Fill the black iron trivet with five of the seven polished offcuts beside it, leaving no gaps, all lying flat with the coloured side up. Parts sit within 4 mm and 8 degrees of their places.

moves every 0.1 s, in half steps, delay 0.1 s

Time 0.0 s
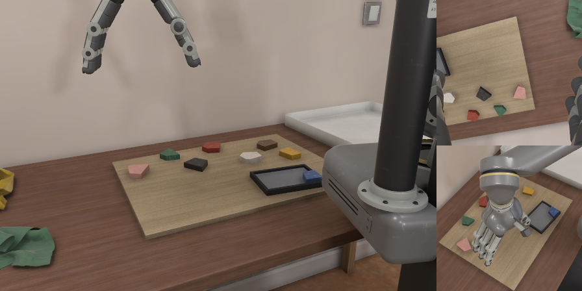C520 R466522422500600500401500489152t500408676i530590678m500590678r470590678e565449416

hold
Ri500503499r500503499
Ri500513494r500513494
Ri500520490r500520490
Ri500528483r500528483
Ri500522485r500522485
Ri500512491r500512491
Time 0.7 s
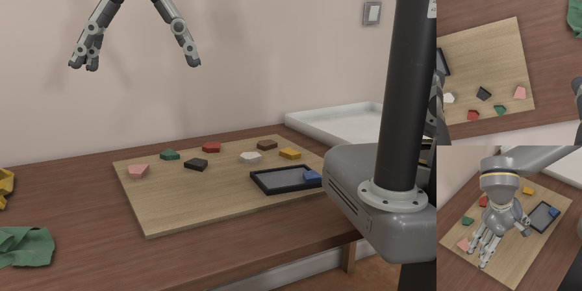C520 R466522422500600500401500489152t500407676i530619662m500590678r470619662e565449416

Ri500506495r500506495
Ri500503497r500503497
hold
Ri500502498r500502498 B495500500
Ri500504496r500504496 B484500500
B474500500
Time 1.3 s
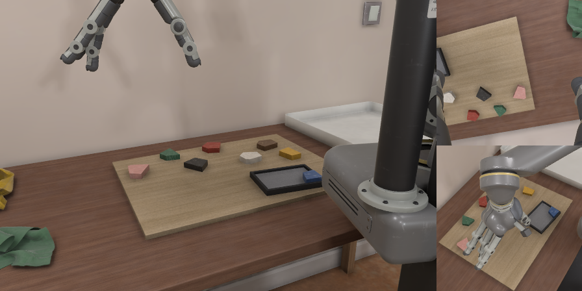C520 R466523421500600500401500489152t500407676i530622660m500590678r470622660e565449414

Ri500504496r500504496 B474500500
Ri500504496r500504496 B485500500
hold
Ri500503497r500503497
hold
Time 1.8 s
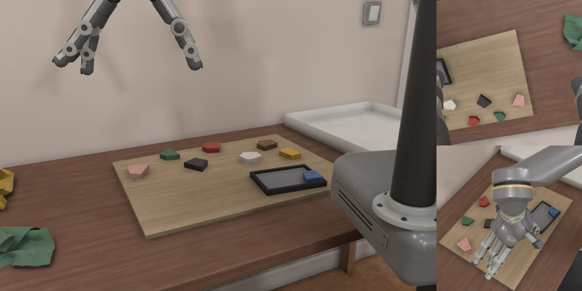C520 R468522412500600500401500489152t500407676i530622659m500590678r470622659e566449407

hold
Ri500503497r500503497
hold
hold
R505502503t500502500m500498500
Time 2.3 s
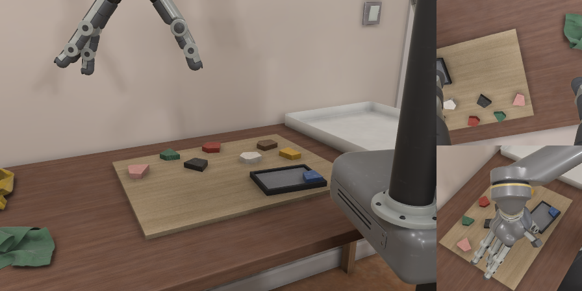C520 R467522412500600500401500489152t500407676i530621661m500590678r470621661e566449407

R510508511500498500500t500511500m500489500
R523518527500496500500t500512500m500488500
R538530541500494500500t500510499m500489499
R554540556499494502500t500508499m500490499
R562548566499492502500t500507500m500489500
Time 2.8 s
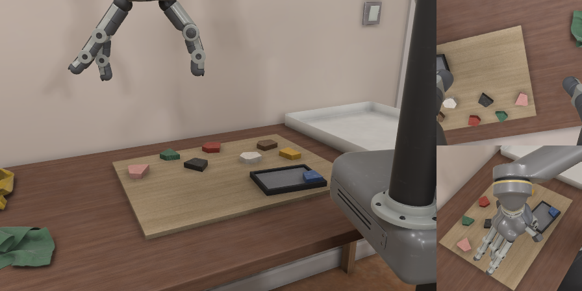C520 R474528419500600500401500485133t500420676i530620661m500576678r470620661e573447406

R566552571500490500500t500507500m500488500
R565552573500490500500t500507500m500488500
R567552574500490500500t500507500m500488500
R568552572502490501500t500508499m500488500
R568552572502492501500t500508499m500488500
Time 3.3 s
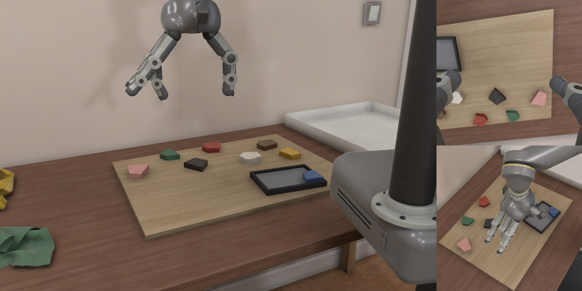C520 R492542439499600499403499476105t500430676i530620661m500558678r470620661e581445404

R566552571500492500500t500509500m500488500
R566552571500490500500t500509500m500489500
R566554571500490500500t500510500m500495500
R566552571500490500500t500510500m500496500
R566552571502490501500t500510500
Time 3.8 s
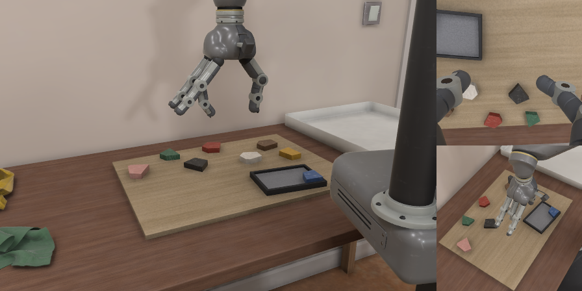C520 R510557459498600499406498467078t500443676i530620661m500544678r470620661e583445408

R567552574502490501500t500511500
R568552572500492500500t500502500m500495500
R566552571501492498500t500510499i500501499m500481497r500501499
R566554571503490499500t500505500i500504496m500499500r500504496
R566552571502490501500t500512499i500503498m500490498r500503498
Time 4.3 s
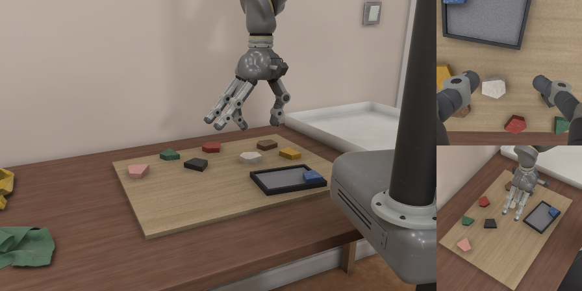C520 R528572479498600498409497458055t500454676i530620661m500532677r470620662e584448419

R567552574502490501500t500501500i500505496m500510501
R565552573502490501500i500505496r500505496
R563550569500490500500
R556544560500492500500
R545536548502494501500
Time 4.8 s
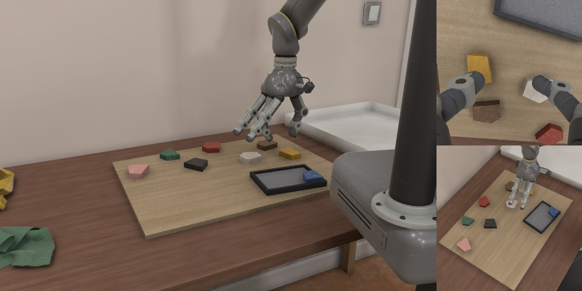C520 R546586498497600497414496450060t500457676i530624658m500541678r470624658e587454436

R528520530r500502498
R513508513
R504502505501500498500
hold
R500500500
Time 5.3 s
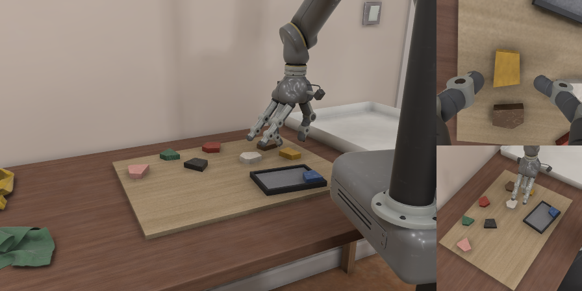C520 R552590504497600498415496448061t500457676i530625657m500541678r470623659e588456439

hold
R498502499t500504500m500496500r500502498
R498512499t500505500m500495500
R500524500
R499528502t500505500m500495500
R499526502t500505500m500495500
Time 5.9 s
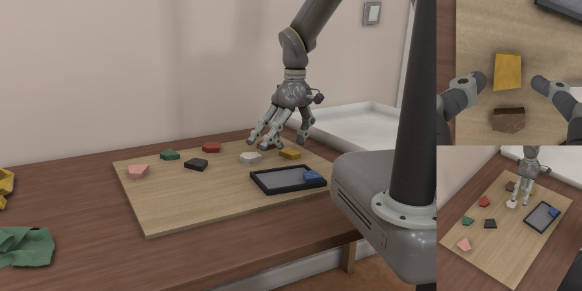C520 R551595504497600498415497448052t500461676i530625657m500536678r470622659e587458442

R500522500t500505500m500495500
R501518498t500505500m500495500
R500512500t500505500m500496500
R500508500t500505500m500496500
Rt500505500m500496500
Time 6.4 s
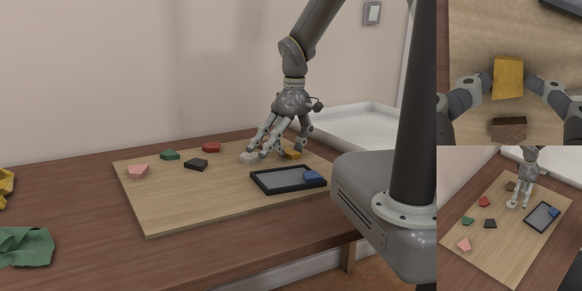C520 R551599504497600498415497448039t500467676i530625657m500530678r470622659e586459444

Rt500499500m500496500
Rt500501500m500498500
Rt500504499i500497503m500494498r500501499
Rt500508498i500493506m500490497r500496503
Rt500508498i500493506m500489497r500492506
Rt500508498i500492506m500489497r500492506
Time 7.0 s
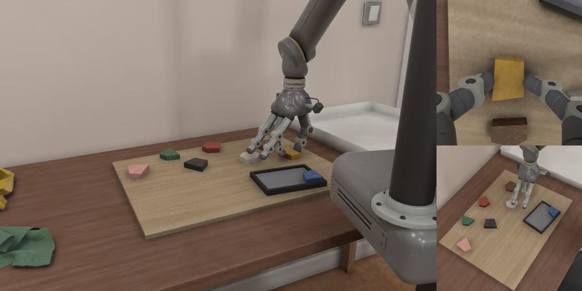C520 R551599504497600498415497448034t500470676i530619662m500527678r470615665e586460445

R500492500i500492506r500495504
R498482499i500492506m500489497r500499501
R499464494502504501500i500492505r500500499
R496452488500512500500i500492505r500499500
R491456470500530500500i500493504
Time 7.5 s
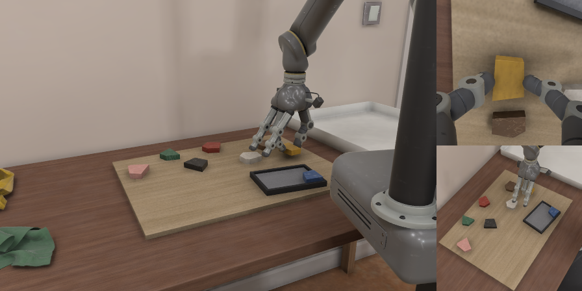C520 R551592503497600499413497451034t500470676i530607670m500527678r470608670e587456439

R484474451500548500500i500492504r500493504
R477488433500564500500
R473496421497576501500i500494503r500493504
R472498418497580501500i500494503r500496502
R474500422500578500500
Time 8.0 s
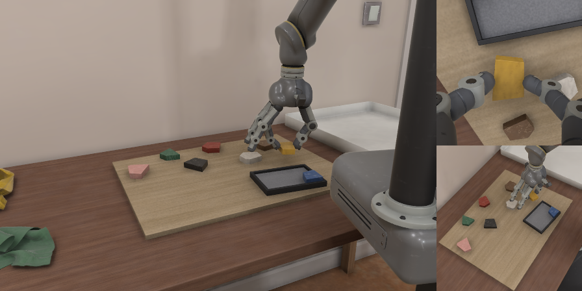C520 R545589485496600500401496511034t500470676i530598675m500527678r470600674e584450425

R475500424500574500500r500497501
R473502423497572501500
R476504427497572501500r500497501
R476506430500572500500
R476508430500568500500
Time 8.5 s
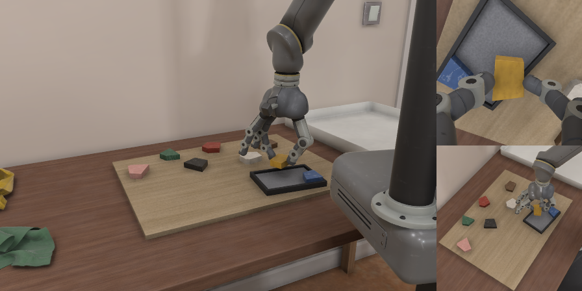C520 R538590464497600503431496573034t500470676i530595676m500527678r470596676e581446413

R477508435498562499500
R481506448497552501500
R489502469499532502500
R496500483500516500500
R499500494
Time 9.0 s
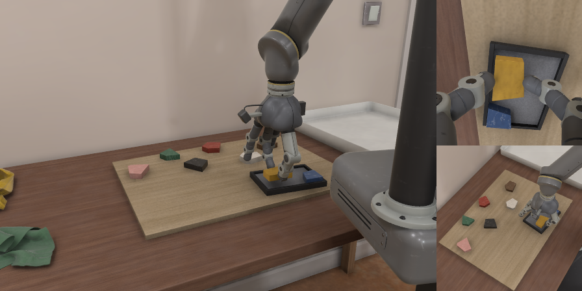C520 R534591452499600504465496594034t500470676i530595676m500527678r470596676e580445408

R498500499499502502500
hold
R500500500500500500500
hold
hold
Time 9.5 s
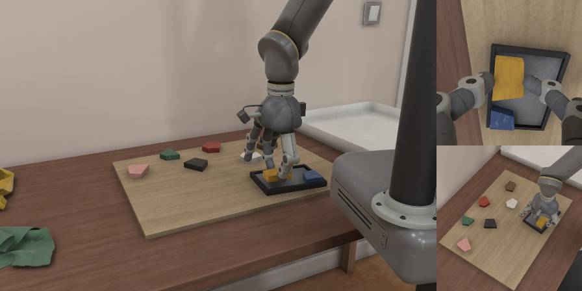C520 R533591452499600503466496594034t500470676i530595676m500527678r470596676e580445408

hold
R502502501
R503506502
R504508500
R503508499
R500508500
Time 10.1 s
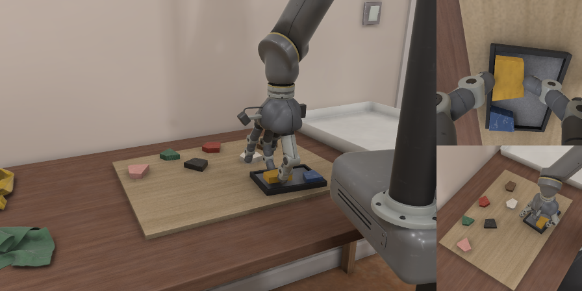C520 R534593452498600503466496594034t500470676i530595676m500527678r470596676e579446409

R500508500
R500508500
R500508500
R500508500
R500508500
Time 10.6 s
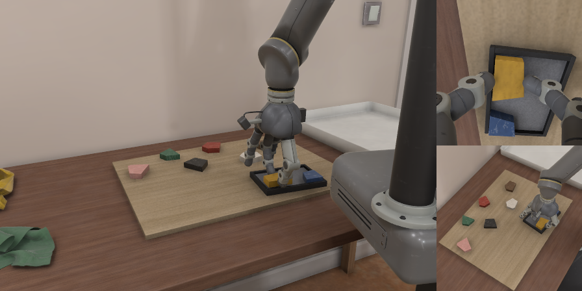C520 R534595453499600503466497594034t500470676i530595676m500527678r470596676e578447411

R499506497
R499504494
hold
hold
Rr500499500
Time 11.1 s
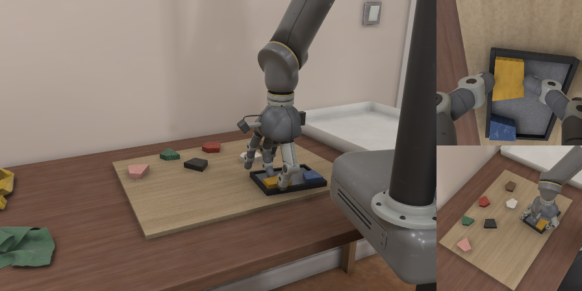C520 R534597452499600503466496594033t500470676i530595676m500527678r470596676e577447412

Rt500503499m500495499
R500498500t500499500m500501500r500501500
Rt500498500m500502500r500501500
R500498500t500497500m500502500
Rt500496500m500503500
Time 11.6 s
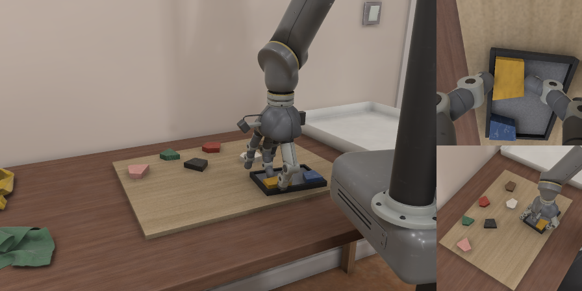C520 R534596452498600503466496594038t500469676i530595676m500529678r470596676e577447411

R500498500t500491500i500510495m500508500r500509495
R500494500t500488500i500517491m500512500r500517490
R500486500i500519489r500517490
R494472501500498500500i500516489r500516489
R488462504500494500500i500511491r500512491
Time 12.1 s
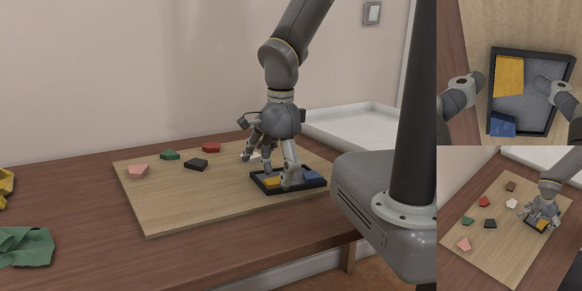C520 R533593452498600503465496594061t500457676i530614666m500541678r470614665e579446409

R467468510500486500500i500510492r500510492
R446480517500478500500m500501500
R425492523500470500500r500504497
R412498526500464500500i500501499
R406500528500460500500
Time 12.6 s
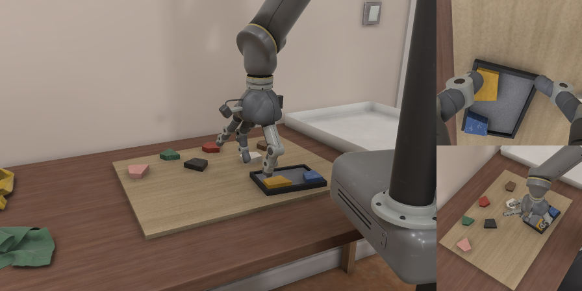C520 R517588457498600503444496583063t500456676i530624657m500542678r470625657e574448414

R405500529500460500500
R405500529501460503500i500502498
R405500529501460503500e448532536
R405500529502460501500
R405500529502460501500
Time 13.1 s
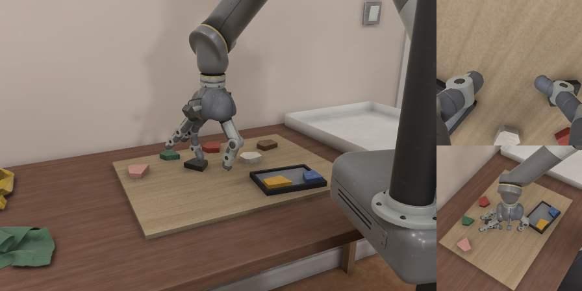C520 R491588465497600502417497555063t500456676i530623659m500542678r470625657e559457425

R407500530500462500500
R408500529500462500500
R404504526501460503500
R406506528501460503500
R407510530501462503500
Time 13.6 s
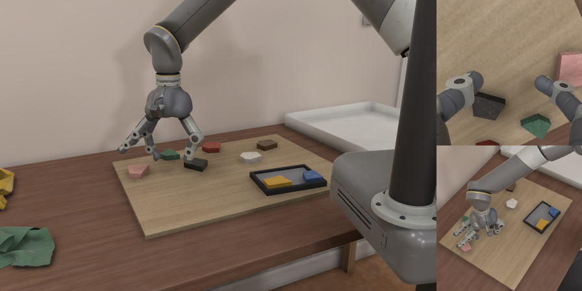C520 R465589473497600500402497520063t500456676i530623659m500542678r470625657e544471436

R408516529502462501500
R422516526502466501500
R438512519501474503500
R461506513502484504500
R480504506502492501500
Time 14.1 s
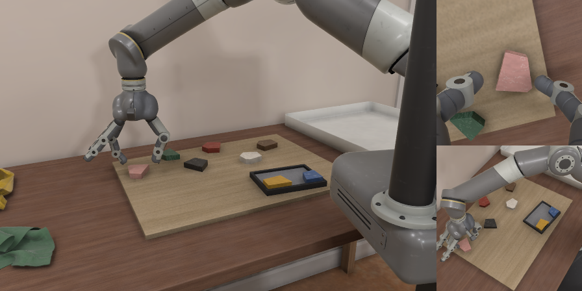C520 R445592479497600499400497493063t500456676i530623659m500542678r470625657e532488441

hold
hold
R502498501501500503500
hold
R500500500
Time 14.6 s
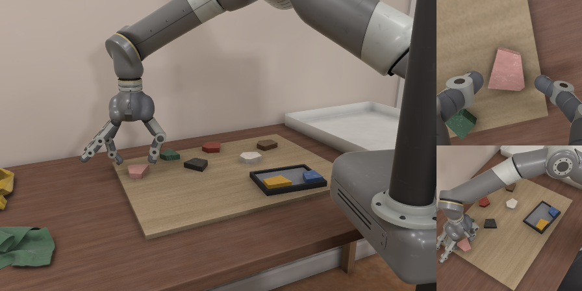C520 R444592479496600500400496491063t500456676i530623659m500542678r470625657e532489441

R500504500t500504500i500502498m500496500
R500514500t500505500m500495500
R502522501m500495500
R500524500t500505500m500495500
R500520500t500505500m500495500
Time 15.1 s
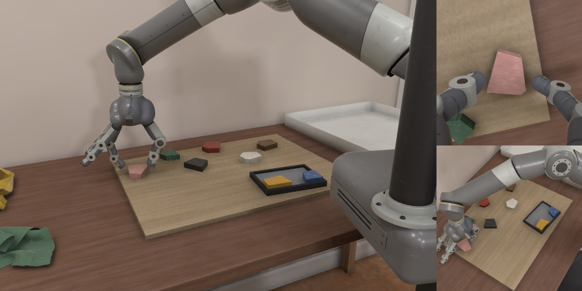C520 R444597479496600500400496491053t500460676i530622659m500537678r470625657e531491442

R501514498t500505500m500495500
R502510501t500505500m500495500
R500506500t500505500m500495500
R500502500t500500501m500495500
Rt500501500m500497499
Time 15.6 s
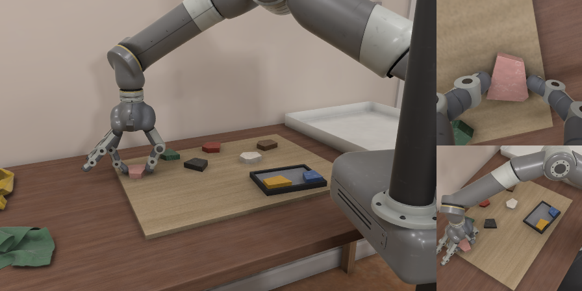C520 R444599479496600500400496491043t500465676i530622659m500531678r470625657e530492442

Rt500504499i500500499m500493498r500497502
Rt500508498i500496504m500489497r500493506
Ri500492506m500489497r500493506
R500498500t500509498i500492506m500488497r500492506
R500492500i500492506r500492506
R500482500i500492505r500492506
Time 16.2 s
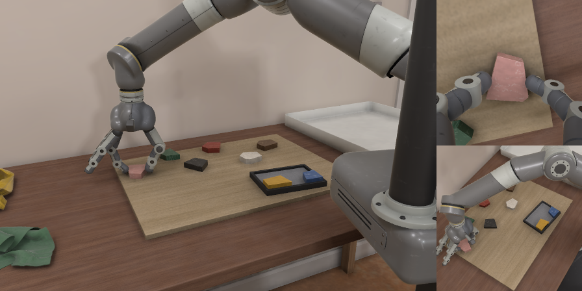C520 R444599479496600500400496491041t500466676i530613666m500530678r470616665e531491442

R506462499500504500500i500494504r500492505
R513450499500512500500r500492505
R532456495500530500500i500495503r500493504
R551472490500548500500i500496502r500492504
R572486487500564500500
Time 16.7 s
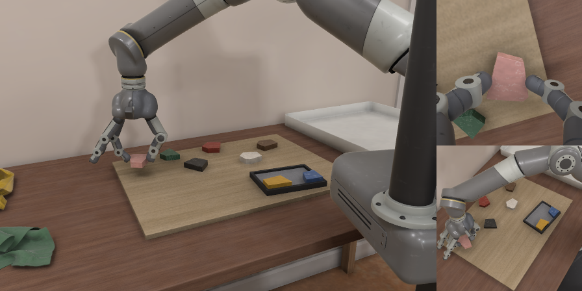C520 R449590478496600500400496508041t500466676i530604672m500530678r470604672e536481439

R586494484498576499500i500497501r500494503
R590498482498580499500i500497502r500494503
R589498484500582500500i500496502
R589498484501584498500
R592498483498584499500
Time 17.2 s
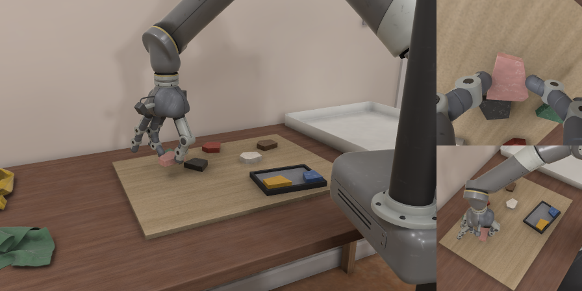C520 R473589474497600503432495573040t500466676i530599675m500530678r470595676e548465429

R590500482498582499500
R589500484498582499500i500498500
R589498484498582499500
R591498485499582497500i500498501
R591500485499582497500
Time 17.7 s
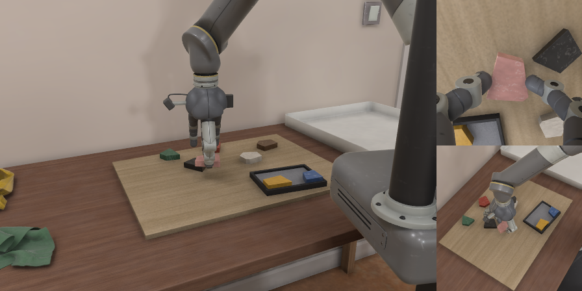C520 R498589470499600504504496600040t500467676i530596676m500530678r470595676e558455419

R589504484500582500500
R589506484500582500500
R586508484498580499500
R575508487499570497500
R560508489499556497500
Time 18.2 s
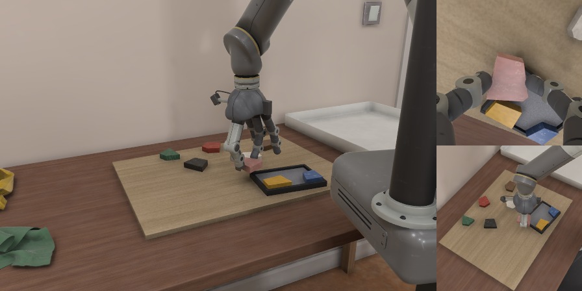C520 R522590465502600502573497568040t500467676i530595676m500530678r470595676e567450412

R536504492500534500500
R518500497500516500500
hold
R502500501499500497500
hold
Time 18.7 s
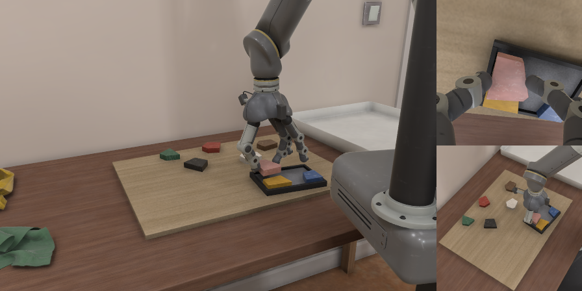C520 R529591464503600502587497550040t500467676i530595676m500530678r470595676e568449411

hold
hold
R500500500498500499500
R498504499496502500500
R498506499494502498500
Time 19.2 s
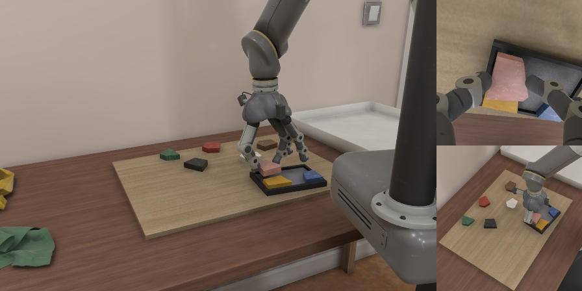C520 R529592464504600500587497549040t500467676i530595676m500530678r470595676e567449411

R500508500
R501508498
R501508498
R500508500
R500508500
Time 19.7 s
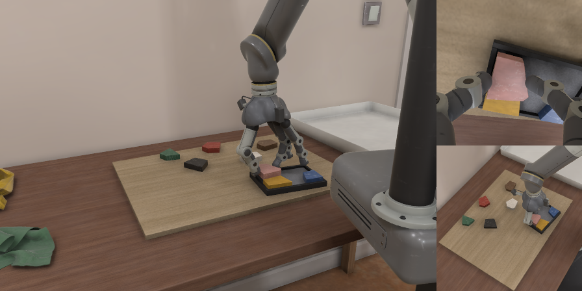C520 R529594464505600498587497549040t500467676i530595676m500530678r470595676e565451413

R500506500
R500506500
R500508500
R498506499
hold
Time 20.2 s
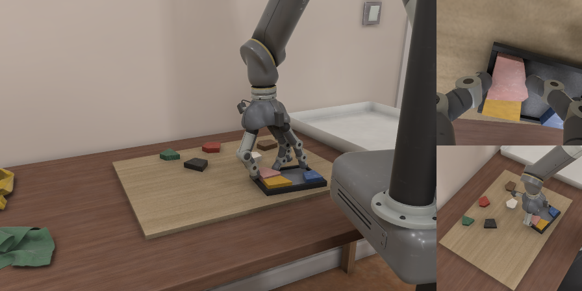C520 R529597464505600498587497549040t500467676i530595676m500530678r470595676e564451414

R500500500
hold
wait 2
Rt500504499m500494499
R500498500t500499500m500499500
Rt500498500m500501500
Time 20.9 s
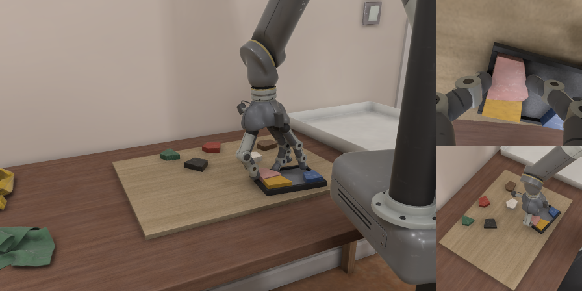C520 R529597464504600498587497549042t500466676i530595676m500531678r470595676e564451414

Rt500497500m500502500
Rt500496500m500504500
R500498500t500493500i500508496m500508500r500509496
R500492500t500490500i500517491m500511500r500517491
R500486500i500517490r500521487
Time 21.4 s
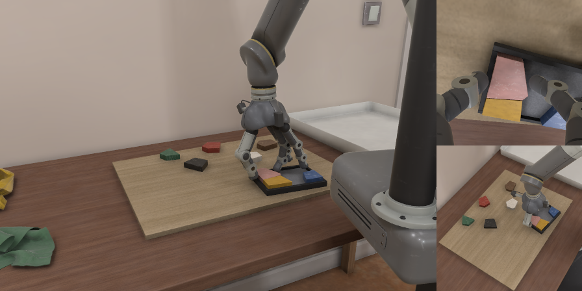C520 R529596464504600499587497549056t500459676i530603673m500539678r470603673e564451414

R498474503500502500500i500514490r500518487
R493462510500506500500r500512491
R484466528500512500500i500508494r500509493
R474482548500516500500m500501500
R462494566500524500500i500508494r500502498
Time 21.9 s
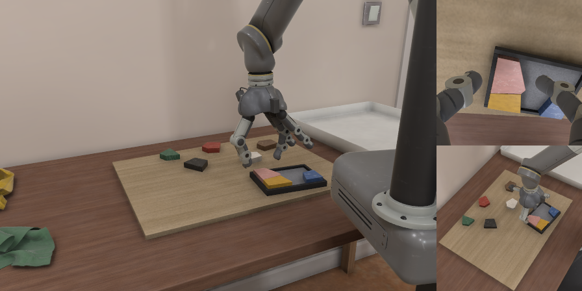C520 R525588470504600498591497542066t500454676i530616665m500544678r470624658e565451414

R456498576502528501500i500505496r500501499
R454500582503530499500i500505496
R454500582503532499500i500505496r500503497
R452500581502530501500i500505496
R452500581503530502500
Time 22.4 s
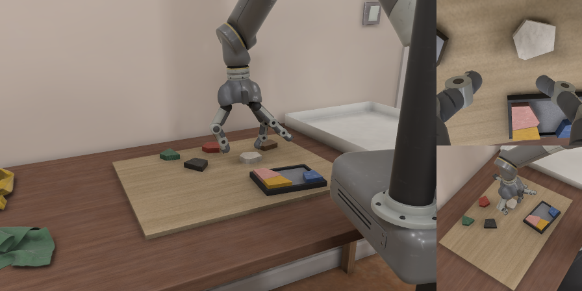C520 R512588491504600498599496514067t500454676i530623659m500544678r470623659e552461425

R454504582503530502500
R454508582502530501500i500502498
R454512582502530501500
R454514579503530502500
R463514569504526500500
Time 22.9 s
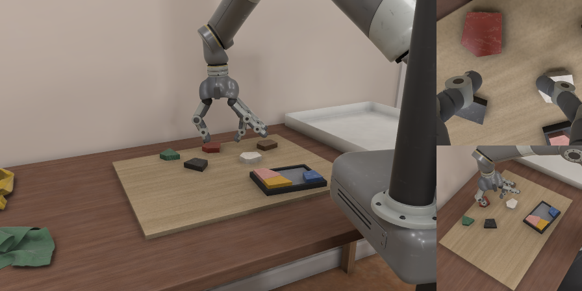C520 R500590514504600498599496485067t500454676i530623659m500544678r470622659e540477438

R470514554503520499500
R480510535502512501500
R491504518502506501500
hold
hold
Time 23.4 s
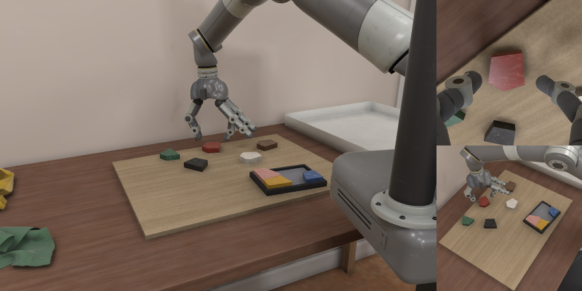C520 R495593522504600499596496474067t500454676i530623659m500544678r470622659e536486443

R500500500
hold
R502502501t500504500i500502498m500496500r500502498
R500512500t500505500m500495500
R500524500t500505500m500495500
R500526500t500505500m500495500
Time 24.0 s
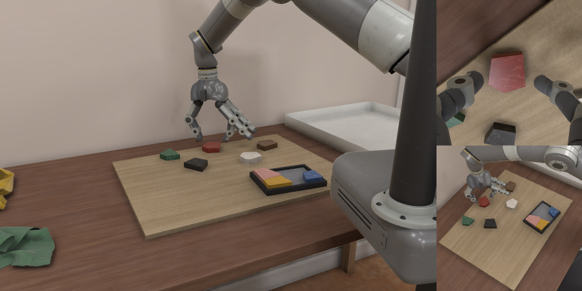C520 R495595523504600499596496474059t500458676i530622659m500540678r470621660e535487444

R500520500t500505500m500495500
R500514500t500505500m500494500
R500510500t500505500m500494500
Rt500505500m500494500
Rt500501500m500498500
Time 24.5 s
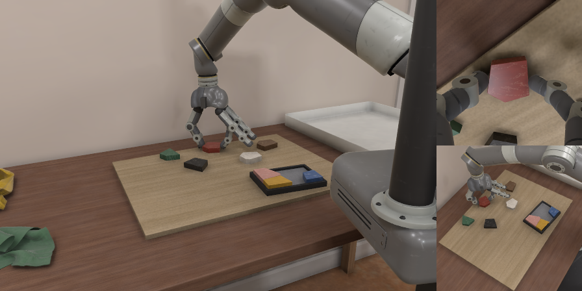C520 R495599523504600499596496474047t500463676i530622660m500533679r470621660e535488444

Rt500503499i500501499m500494498r500502498
Rt500506498i500498502m500489497r500499501
Rt500508498i500494505m500487497r500494504
Ri500492507m500488497r500492506
Rt500508498i500491506m500488497r500492506
R500492500i500493505r500492505
R501482498i500493505r500492505
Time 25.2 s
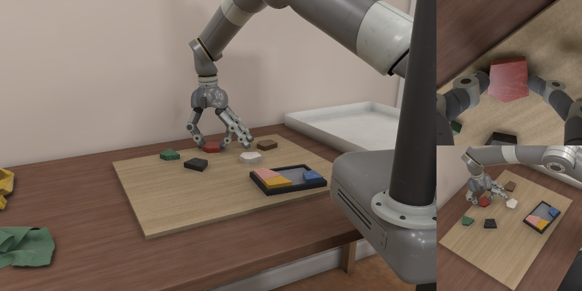C520 R495599523504600499596496474045t500464676i530611668m500532678r470611668e535488444

R505462496502498501500i500492505r500492505
R513450491i500495503r500492505
R530456476500494500500i500499500r500493504
R546474458498492499500i500498501
R563488443500490500500
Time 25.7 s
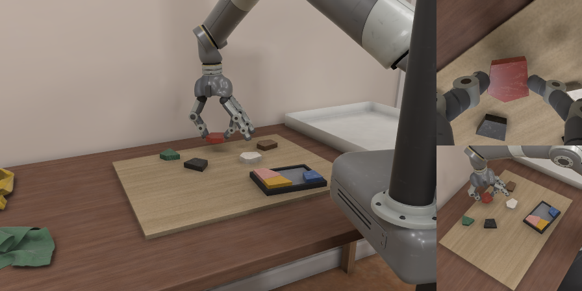C520 R501589517504600500597496478045t500464676i530604672m500532678r470600674e540477438

R574494433500486500500i500496502r500498501
R579498429498486499500
R580500428498486499500
R580500428498486499500i500497501r500498501
R580498428498486499500
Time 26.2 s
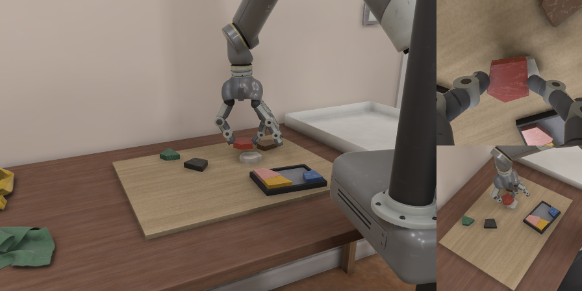C520 R522589498503600500600497491045t500464676i530600674m500532678r470598675e553460426

R582500429498484499500i500497501
R579502429499486497500i500496501
R579506429499486497500
R576508430498486499500
R567508441498488499500
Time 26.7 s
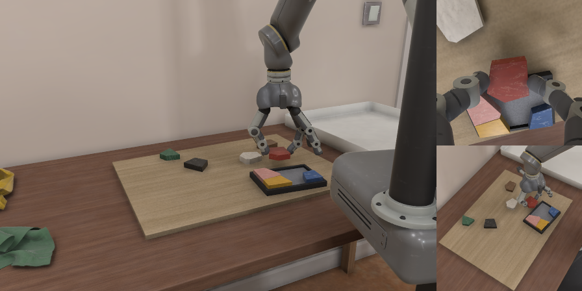C520 R544590479503600501600497505045t500464676i530594676m500532678r470597676e569450415

R554506454498490499500
R533504471
R516502486
R506500494
hold
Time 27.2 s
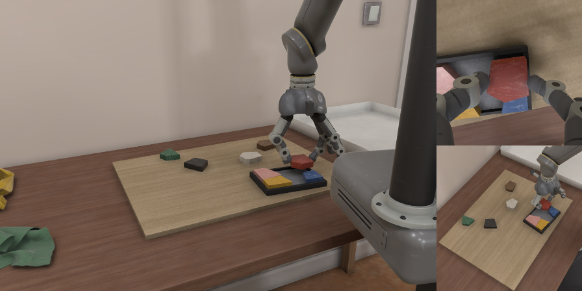C520 R552591471503600501599497510045t500464676i530594676m500532678r470597676e575447411

R500500500498498499500
hold
hold
hold
hold
R498502499501502498500
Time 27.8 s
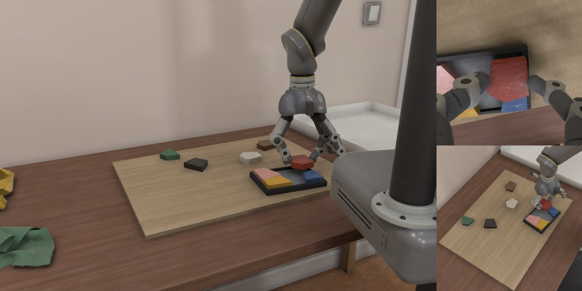C520 R552591471503600500599497511045t500464676i530594676m500532678r470597676e575447412

R498506496
R498508496
R498508499
R500508500
R500508500
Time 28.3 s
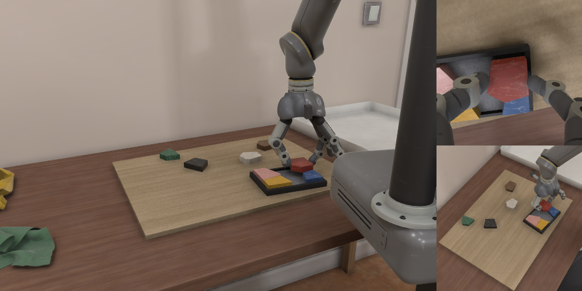C520 R552594471504600500599496510045t500464676i530594676m500532678r470597676e573448413

R500506500
R500506500
R500508500
R500508500
R502506501
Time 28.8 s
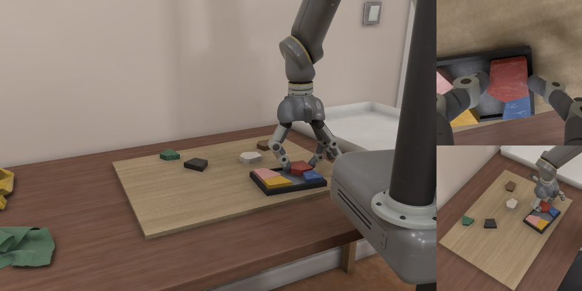C520 R552596471504600500599496510045t500464676i530594676m500532678r470597676e571449414

R503504502500498500500
hold
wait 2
Rt500504500m500494499
R502498501t500501500m500499500
Rt500499500m500502500
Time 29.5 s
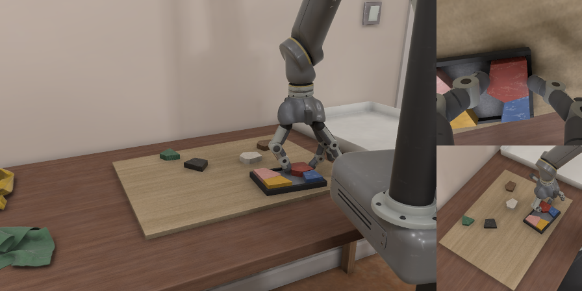C520 R552596471504600500599496511046t500463676i530594676m500532678r470597676e571449415

Rt500497500m500503500
Rt500496500m500504500
Rt500494500i500509496m500506500r500508496
R500494500t500497500i500519490r500516491
R498486499t500498500i500518490r500520487
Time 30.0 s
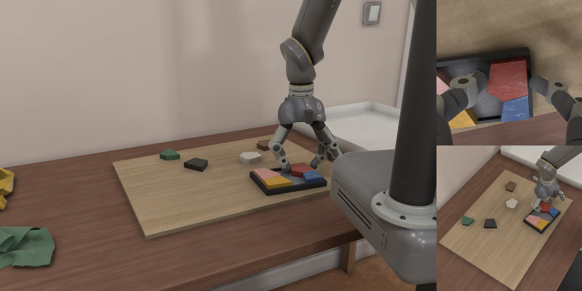C520 R552596471504600500599496511056t500458676i530599674m500538678r470601674e571449414

R494472501i500516489r500516488
R488462504500498500500i500513491m500501500r500510492
R468468513500492500500i500510493r500508493
R447482523500488500500i500506495r500508493
R424494532498486499500i500502498r500505496
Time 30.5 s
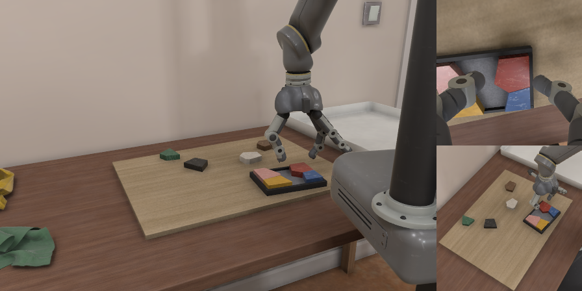C520 R547589473504600501599496514059t500458676i530623659m500540678r470619662e572448412

R411498535500484500500i500502498r500503497
R406500539500482500500r500505496
R406500539500482500500
R406500539501482503500
R404500538501482503500
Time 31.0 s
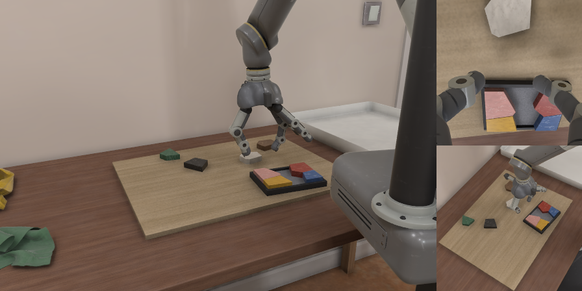C520 R522588483505600501595495530059t500458676i530624657m500540678r470624658e558456420

R406500539502482501500
R406500539502482501500
R406500539501484503500
R406500539501484503500
R406504539501482503500
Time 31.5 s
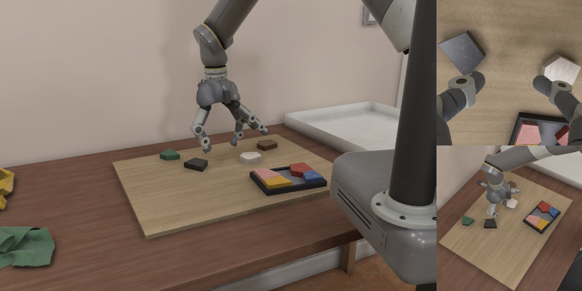C520 R496588494504600502589495545059t500458676i530624657m500540678r470624657e544468428

R406506539501482503500
R407512540501482503500
R410516537501482503500
R422516533502486501500
R437512528502488501500
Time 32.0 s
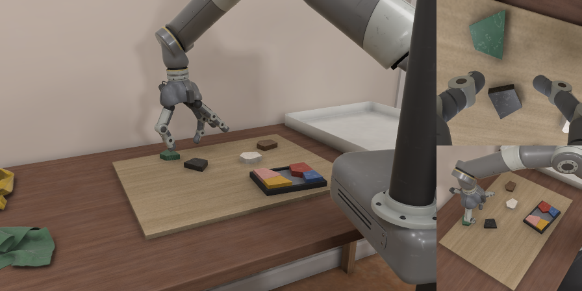C520 R470591504504600502580496560059t500458676i530624657m500540678r470624657e531487438

R460508517501492503500
R482504510
hold
hold
R500500500
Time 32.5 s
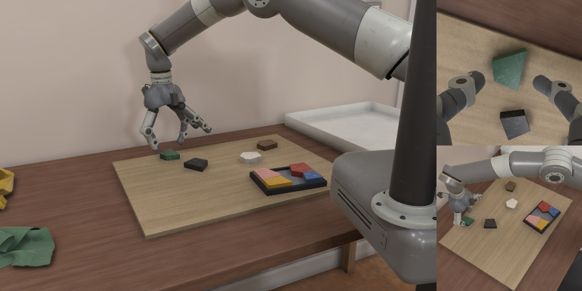C520 R463593508503600502577496563059t500458676i530624657m500540678r470624657e528493440

hold
R500502500t500504500m500496500
R500512500t500505500m500495500
R500522500t500505500m500495500
R502524501t500505500m500495500
R502522501t500505500m500495500
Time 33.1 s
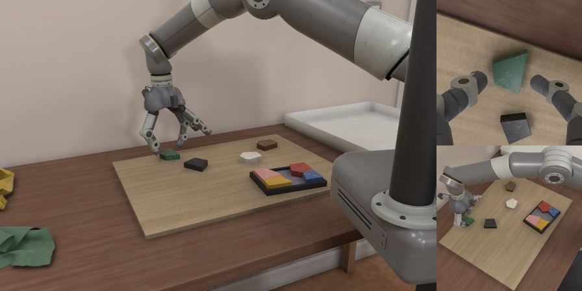C520 R462596508503600502577497563050t500462676i530624657m500536678r470624657e527494441

R500516500t500505500m500495500
R500510500t500505500m500495500
R500504500t500505500m500495500
Rt500501500m500499500
Rt500503499i500499501m500495499r500499501
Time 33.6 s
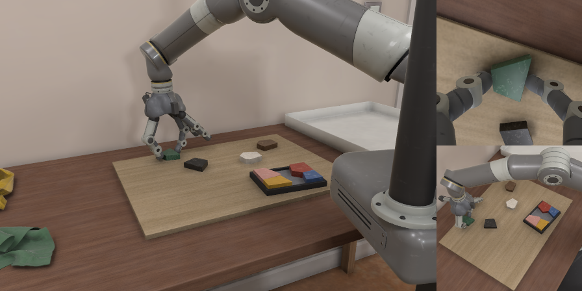C520 R463599508503600502577497563040t500467676i530624657m500530678r470624657e527495441

Rt500505498i500494505m500491497r500495504
Rt500508498i500493506m500487496r500493506
Ri500492506r500493506
R501498498t500508498i500492506r500492506
R501492498i500492506r500492506
R500482500i500492505r500492506
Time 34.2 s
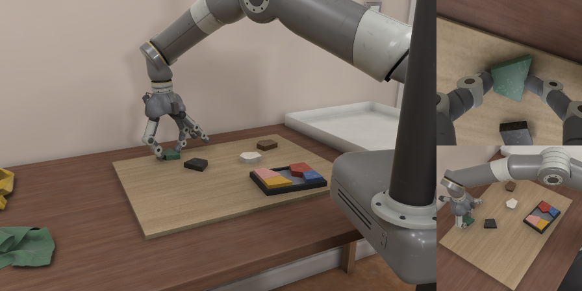C520 R463599508503600502577497563037t500468676i530614665m500529678r470615665e527495441

R506464499i500492505r500492505
R513450494500494500500i500492505r500493504
R532456483500484500500i500492505r500496502
R553472473500476500500i500492505r500495503
R575488465500466500500i500494503r500494503
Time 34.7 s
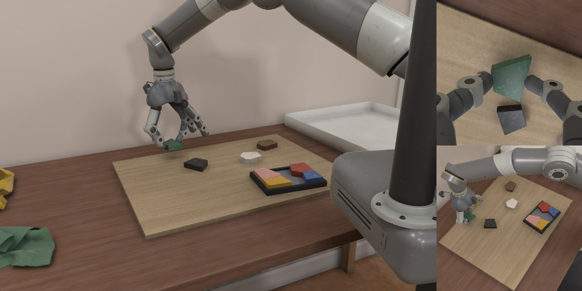C520 R468590505502600503572497569037t500468676i530602673m500529678r470605672e533483437

R588496456498458499500
R592498453499456497500
R592498453501456498500i500498501r500496502
R592500453498456499500
R594500454498458499500
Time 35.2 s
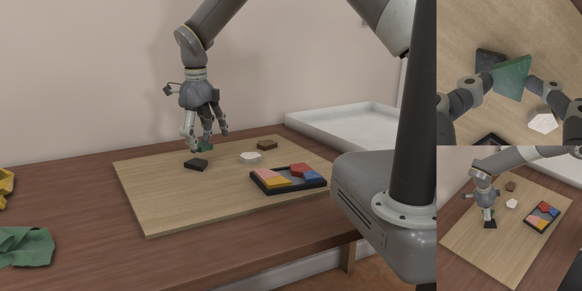C520 R492589493501600504539496592037t500468676i530597676m500529678r470598675e550464430

R594500454498458499500
R592498453499456497500
R594500454499456497500
R592504453498456499500
R593506455498458499500
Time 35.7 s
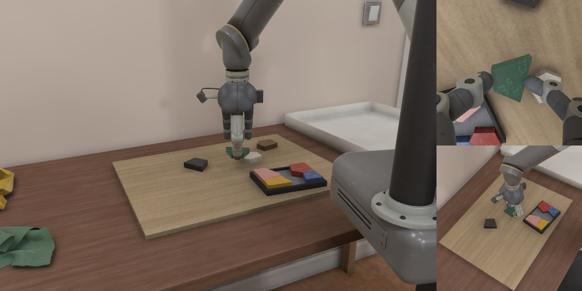C520 R517589480499600504498496600037t500468676i530596676m500529678r470596676e568452422

R590508456498458499500
R577508462498464499500
R561508468499472497500
R538506482499482497500
R517502492498492499500
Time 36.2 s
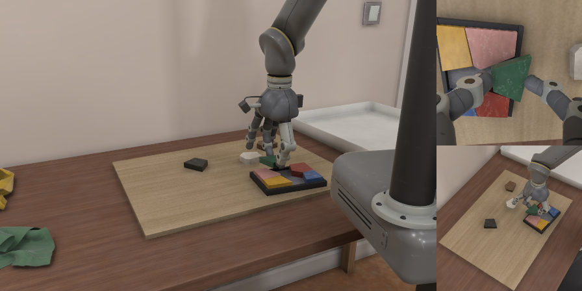C520 R538591470499600504464496593037t500468676i530596676m500529678r470596676e579447416

R507500497498496499500
hold
hold
hold
R500500500
R502504497
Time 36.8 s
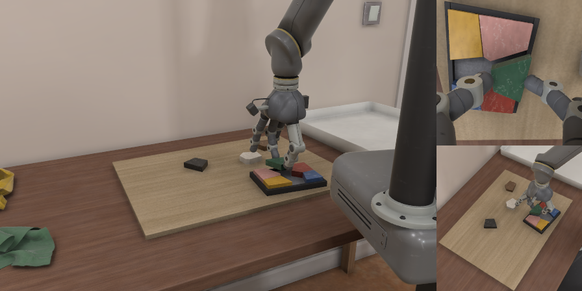C520 R539591469499600503462497592037t500468676i530596676m500529678r470596676e579447416

R502508497501498503500
R501510498
R500510500
R498510499
R499510497
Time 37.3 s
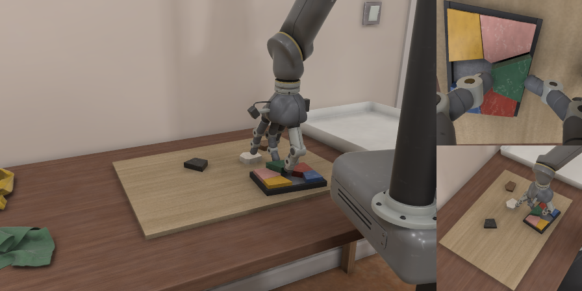C520 R540594469498600503461496592037t500468676i530596676m500529678r470596676e579448417

R501510498
R502508501
R501506503500502500500
hold
hold
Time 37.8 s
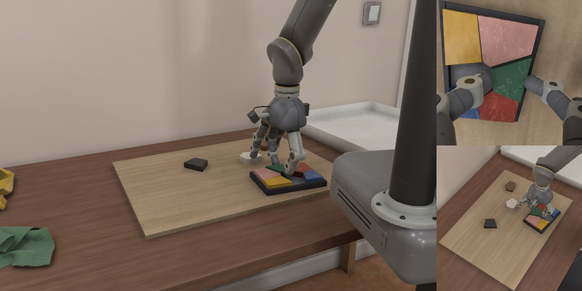C520 R540596469498600503462496592037t500468676i530596676m500529678r470596676e578449419

hold
Rt500504499m500494499
R500498500t500501500m500499500
Rt500498500m500501500
Rt500497500m500502500
Rt500496500m500503500
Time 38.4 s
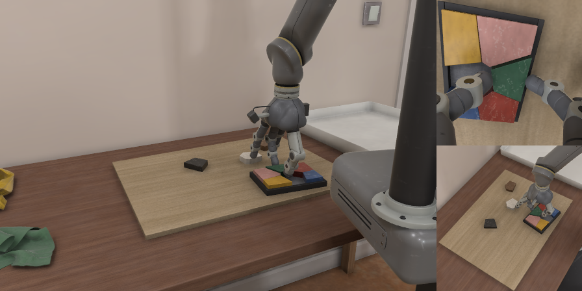C520 R540596469498600503462496592041t500467676i530596676m500531678r470596676e578449419

R500498500t500492500i500508496m500508500r500508496
R500494500t500485500i500517490m500516500r500517490
R500486500t500486500i500517490r500517490
R499474502500496500500i500516489r500516489
R496464507500488500500i500514490m500504500r500513490
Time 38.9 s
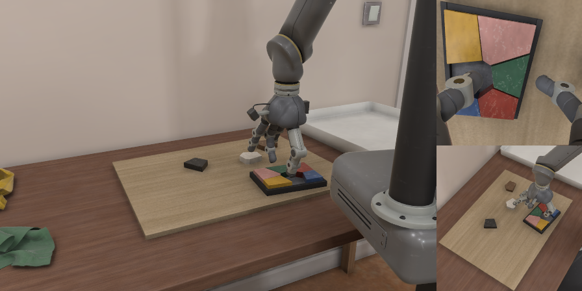C520 R539593469498600503461496592071t500452676i530613666m500546678r470614666e579448416

R491470518500474500500i500510492r500510492
R483482530500458500500i500507494
R478494538498440499500r500503497
R474498545501428498500
R473500549500424500500r500501499
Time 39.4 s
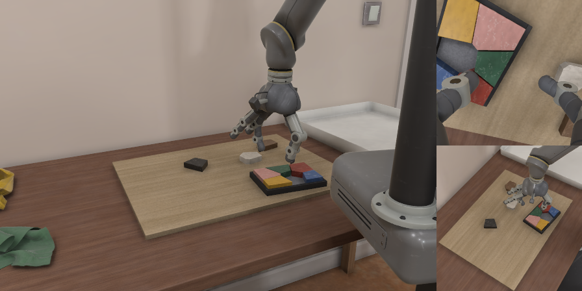C520 R534588477497600502424496565074t500450676i530624657m500547678r470623658e579449421

R473500549500424500500
R472504551500424500500
R470506550502424501500
R471512548502424501500
R474514548502426501500
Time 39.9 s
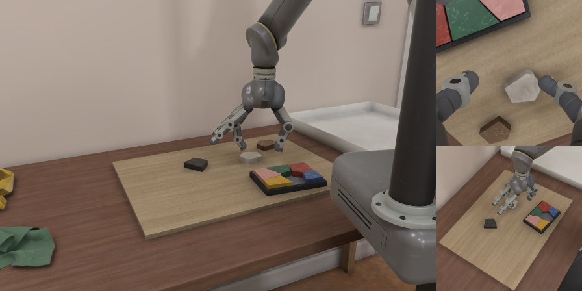C520 R527590491496600500400496497074t500450676i530625657m500547678r470625657e577455435

R476514541500436500500
R481512533500450500500
R487510520502468501500
R496504509502484501500
R498500503
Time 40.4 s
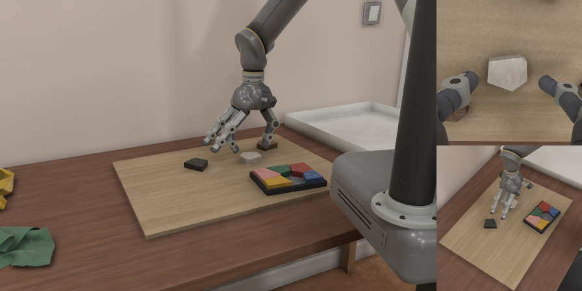C520 R522593499497600498410496457074t500450676i530625657m500547678r470625657e577461444

hold
hold
hold
R501512498t500505500m500495500
R500524500
R500526500500502500500t500505500m500495500
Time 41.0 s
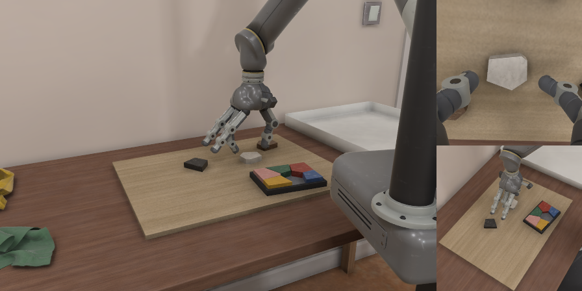C520 R522594498497600498410496457070t500452676i530625657m500545678r470625657e576462445

R500522500t500505500m500495500
R500516500t500505500m500495500
R502510501t500505500m500495500
R502504501t500505500m500495500
Rt500505500m500494500
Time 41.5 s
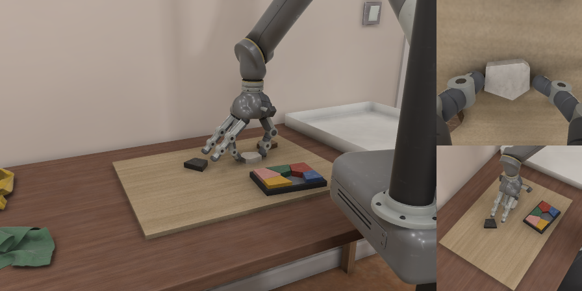C520 R522599499497600498409496458057t500458676i530625657m500538678r470625657e575464447

R500500500t500501500m500494500
Rt500502500i500499501m500495499r500499501
Rt500505499i500494505m500491498r500494505
Rt500509498i500493506m500488497r500493506
Ri500492506r500492506
R500492500t500510498i500492506m500487497r500492506
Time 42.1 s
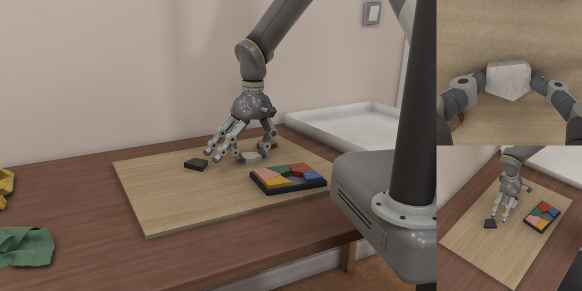C520 R522599499497600498409496458052t500460676i530618662m500536678r470618662e575464447

R501480498i500492506r500492506
R502462497500504500500i500492505r500492505
R505450492500510500500i500492505r500492505
R512458477500526500500i500492505r500492505
R520474461500544500500i500492505r500492505
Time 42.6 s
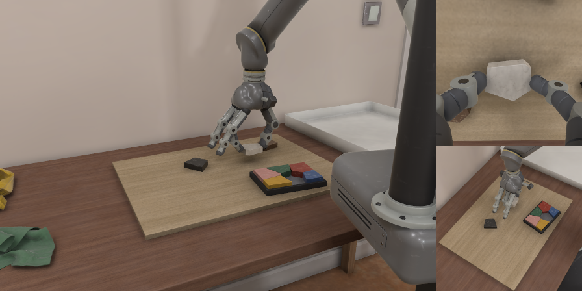C520 R524590496496600499406496467052t500461676i530606670m500536678r470606670e578458440

R530488446500560500500i500492505r500492505
R536494437500570500500i500493504r500493503
R538498434498574499500
R539500432498576499500
R537502431498576499500i500499500r500498501
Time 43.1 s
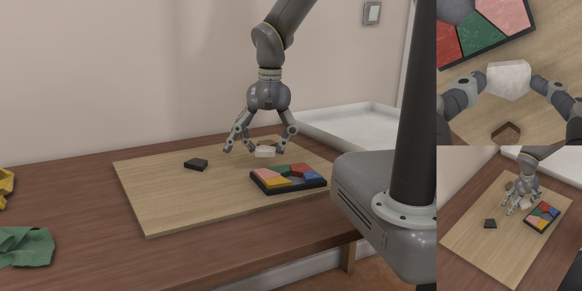C520 R532589481496600501403496525052t500461676i530597676m500536678r470597675e580451428

R537502431500576500500
R538506434500576500500
R537508436498574499500i500498501
R531508444498564499500
R525506454498552499500
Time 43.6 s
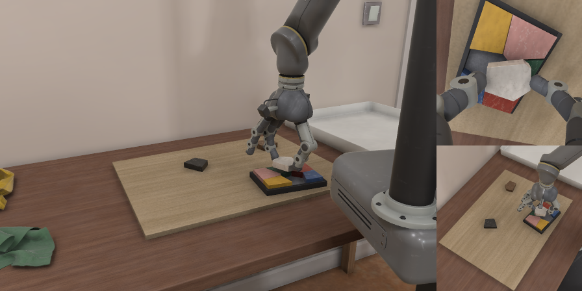C520 R543591462498600503448496585052t500461676i530595676m500536678r470595676e584445410

R516504472498532499500
R508502488500514500500
R502500497500506500500
hold
R501500498
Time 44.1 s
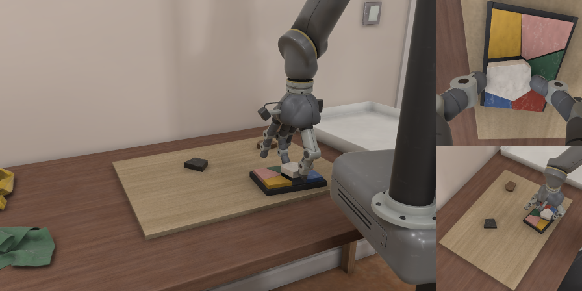C520 R545591458499600503463496593052t500461676i530595677m500536678r470595676e585445408

hold
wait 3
R500502500
R500504500
hold
R500502500
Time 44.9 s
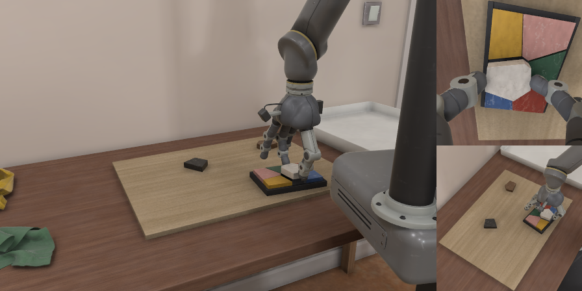C520 R545592458499600503462497593052t500461676i530595677m500536678r470595676e584445408

R500506500
R500508500
R500508500
hold
R501502498
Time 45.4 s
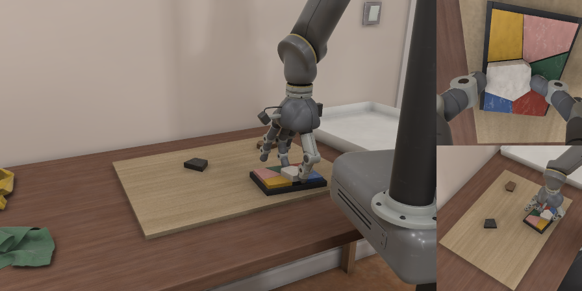C520 R545594458499600503462497593052t500461676i530595677m500536678r470595676e583445410

R500500500
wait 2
Rt500504499m500493498
Rt500499500m500499500
Rt500498500m500501500
Rt500497500m500503500
Rt500497500m500504500
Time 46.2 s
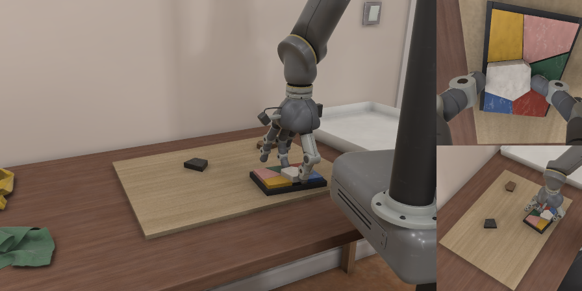C520 R545594458499600503462496593055t500459676i530595677m500537678r470595676e583445410

Rt500491500i500511494m500510500r500511494
Rt500488500i500517491m500514500r500517491
Ri500521487r500519488
Ri500516489r500516489
Ri500512490r500513490
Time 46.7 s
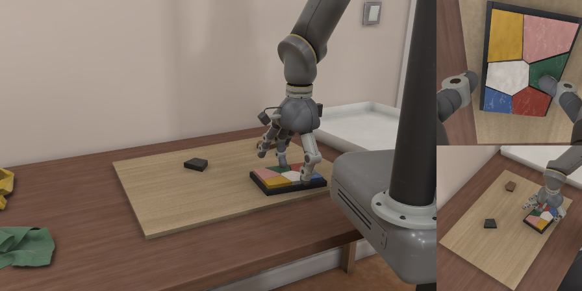C520 R545594458499600503462496593080t500448676i530613666m500551678r470612667e583445410

Ri500509493r500509493
Ri500506495r500506495
R500496500
R500488500
R500470500i500503497
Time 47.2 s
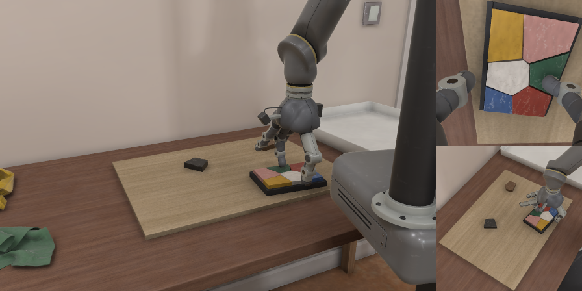C520 R545593458499600503462496593083t500446676i530622659m500552678r470624657e584445409

R497450501
R489438502
R478434508
R473444509
R472462510
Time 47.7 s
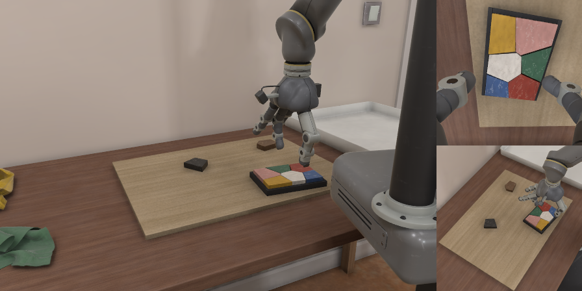C520 R542579459498600504462496593083t500446676i530622659m500552678r470624657e590443399

R477480509500500500500
R487494506
R493498503
R497500501
hold
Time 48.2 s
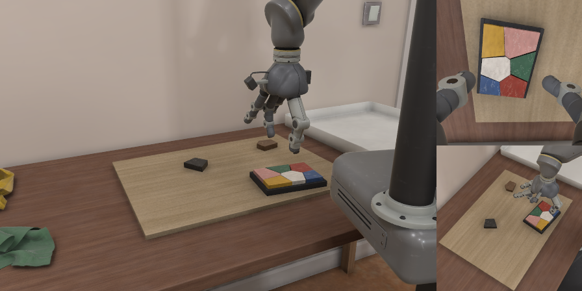C520 R538575460499600504462496593083t500446676i530622659m500552678r470624657e589443400

hold
hold
hold
hold
hold
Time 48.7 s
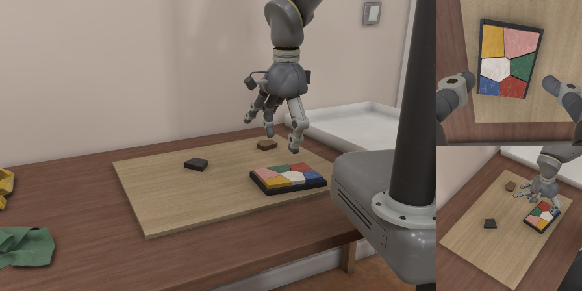C520 R537575460499600504462496593083t500446676i530622659m500552678r470624657e589443400

hold
hold
hold
hold
hold
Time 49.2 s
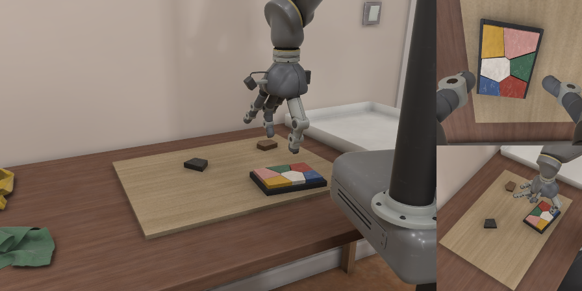C520 R537575460498600504462496593083t500446676i530622659m500552678r470624657e589443400

done
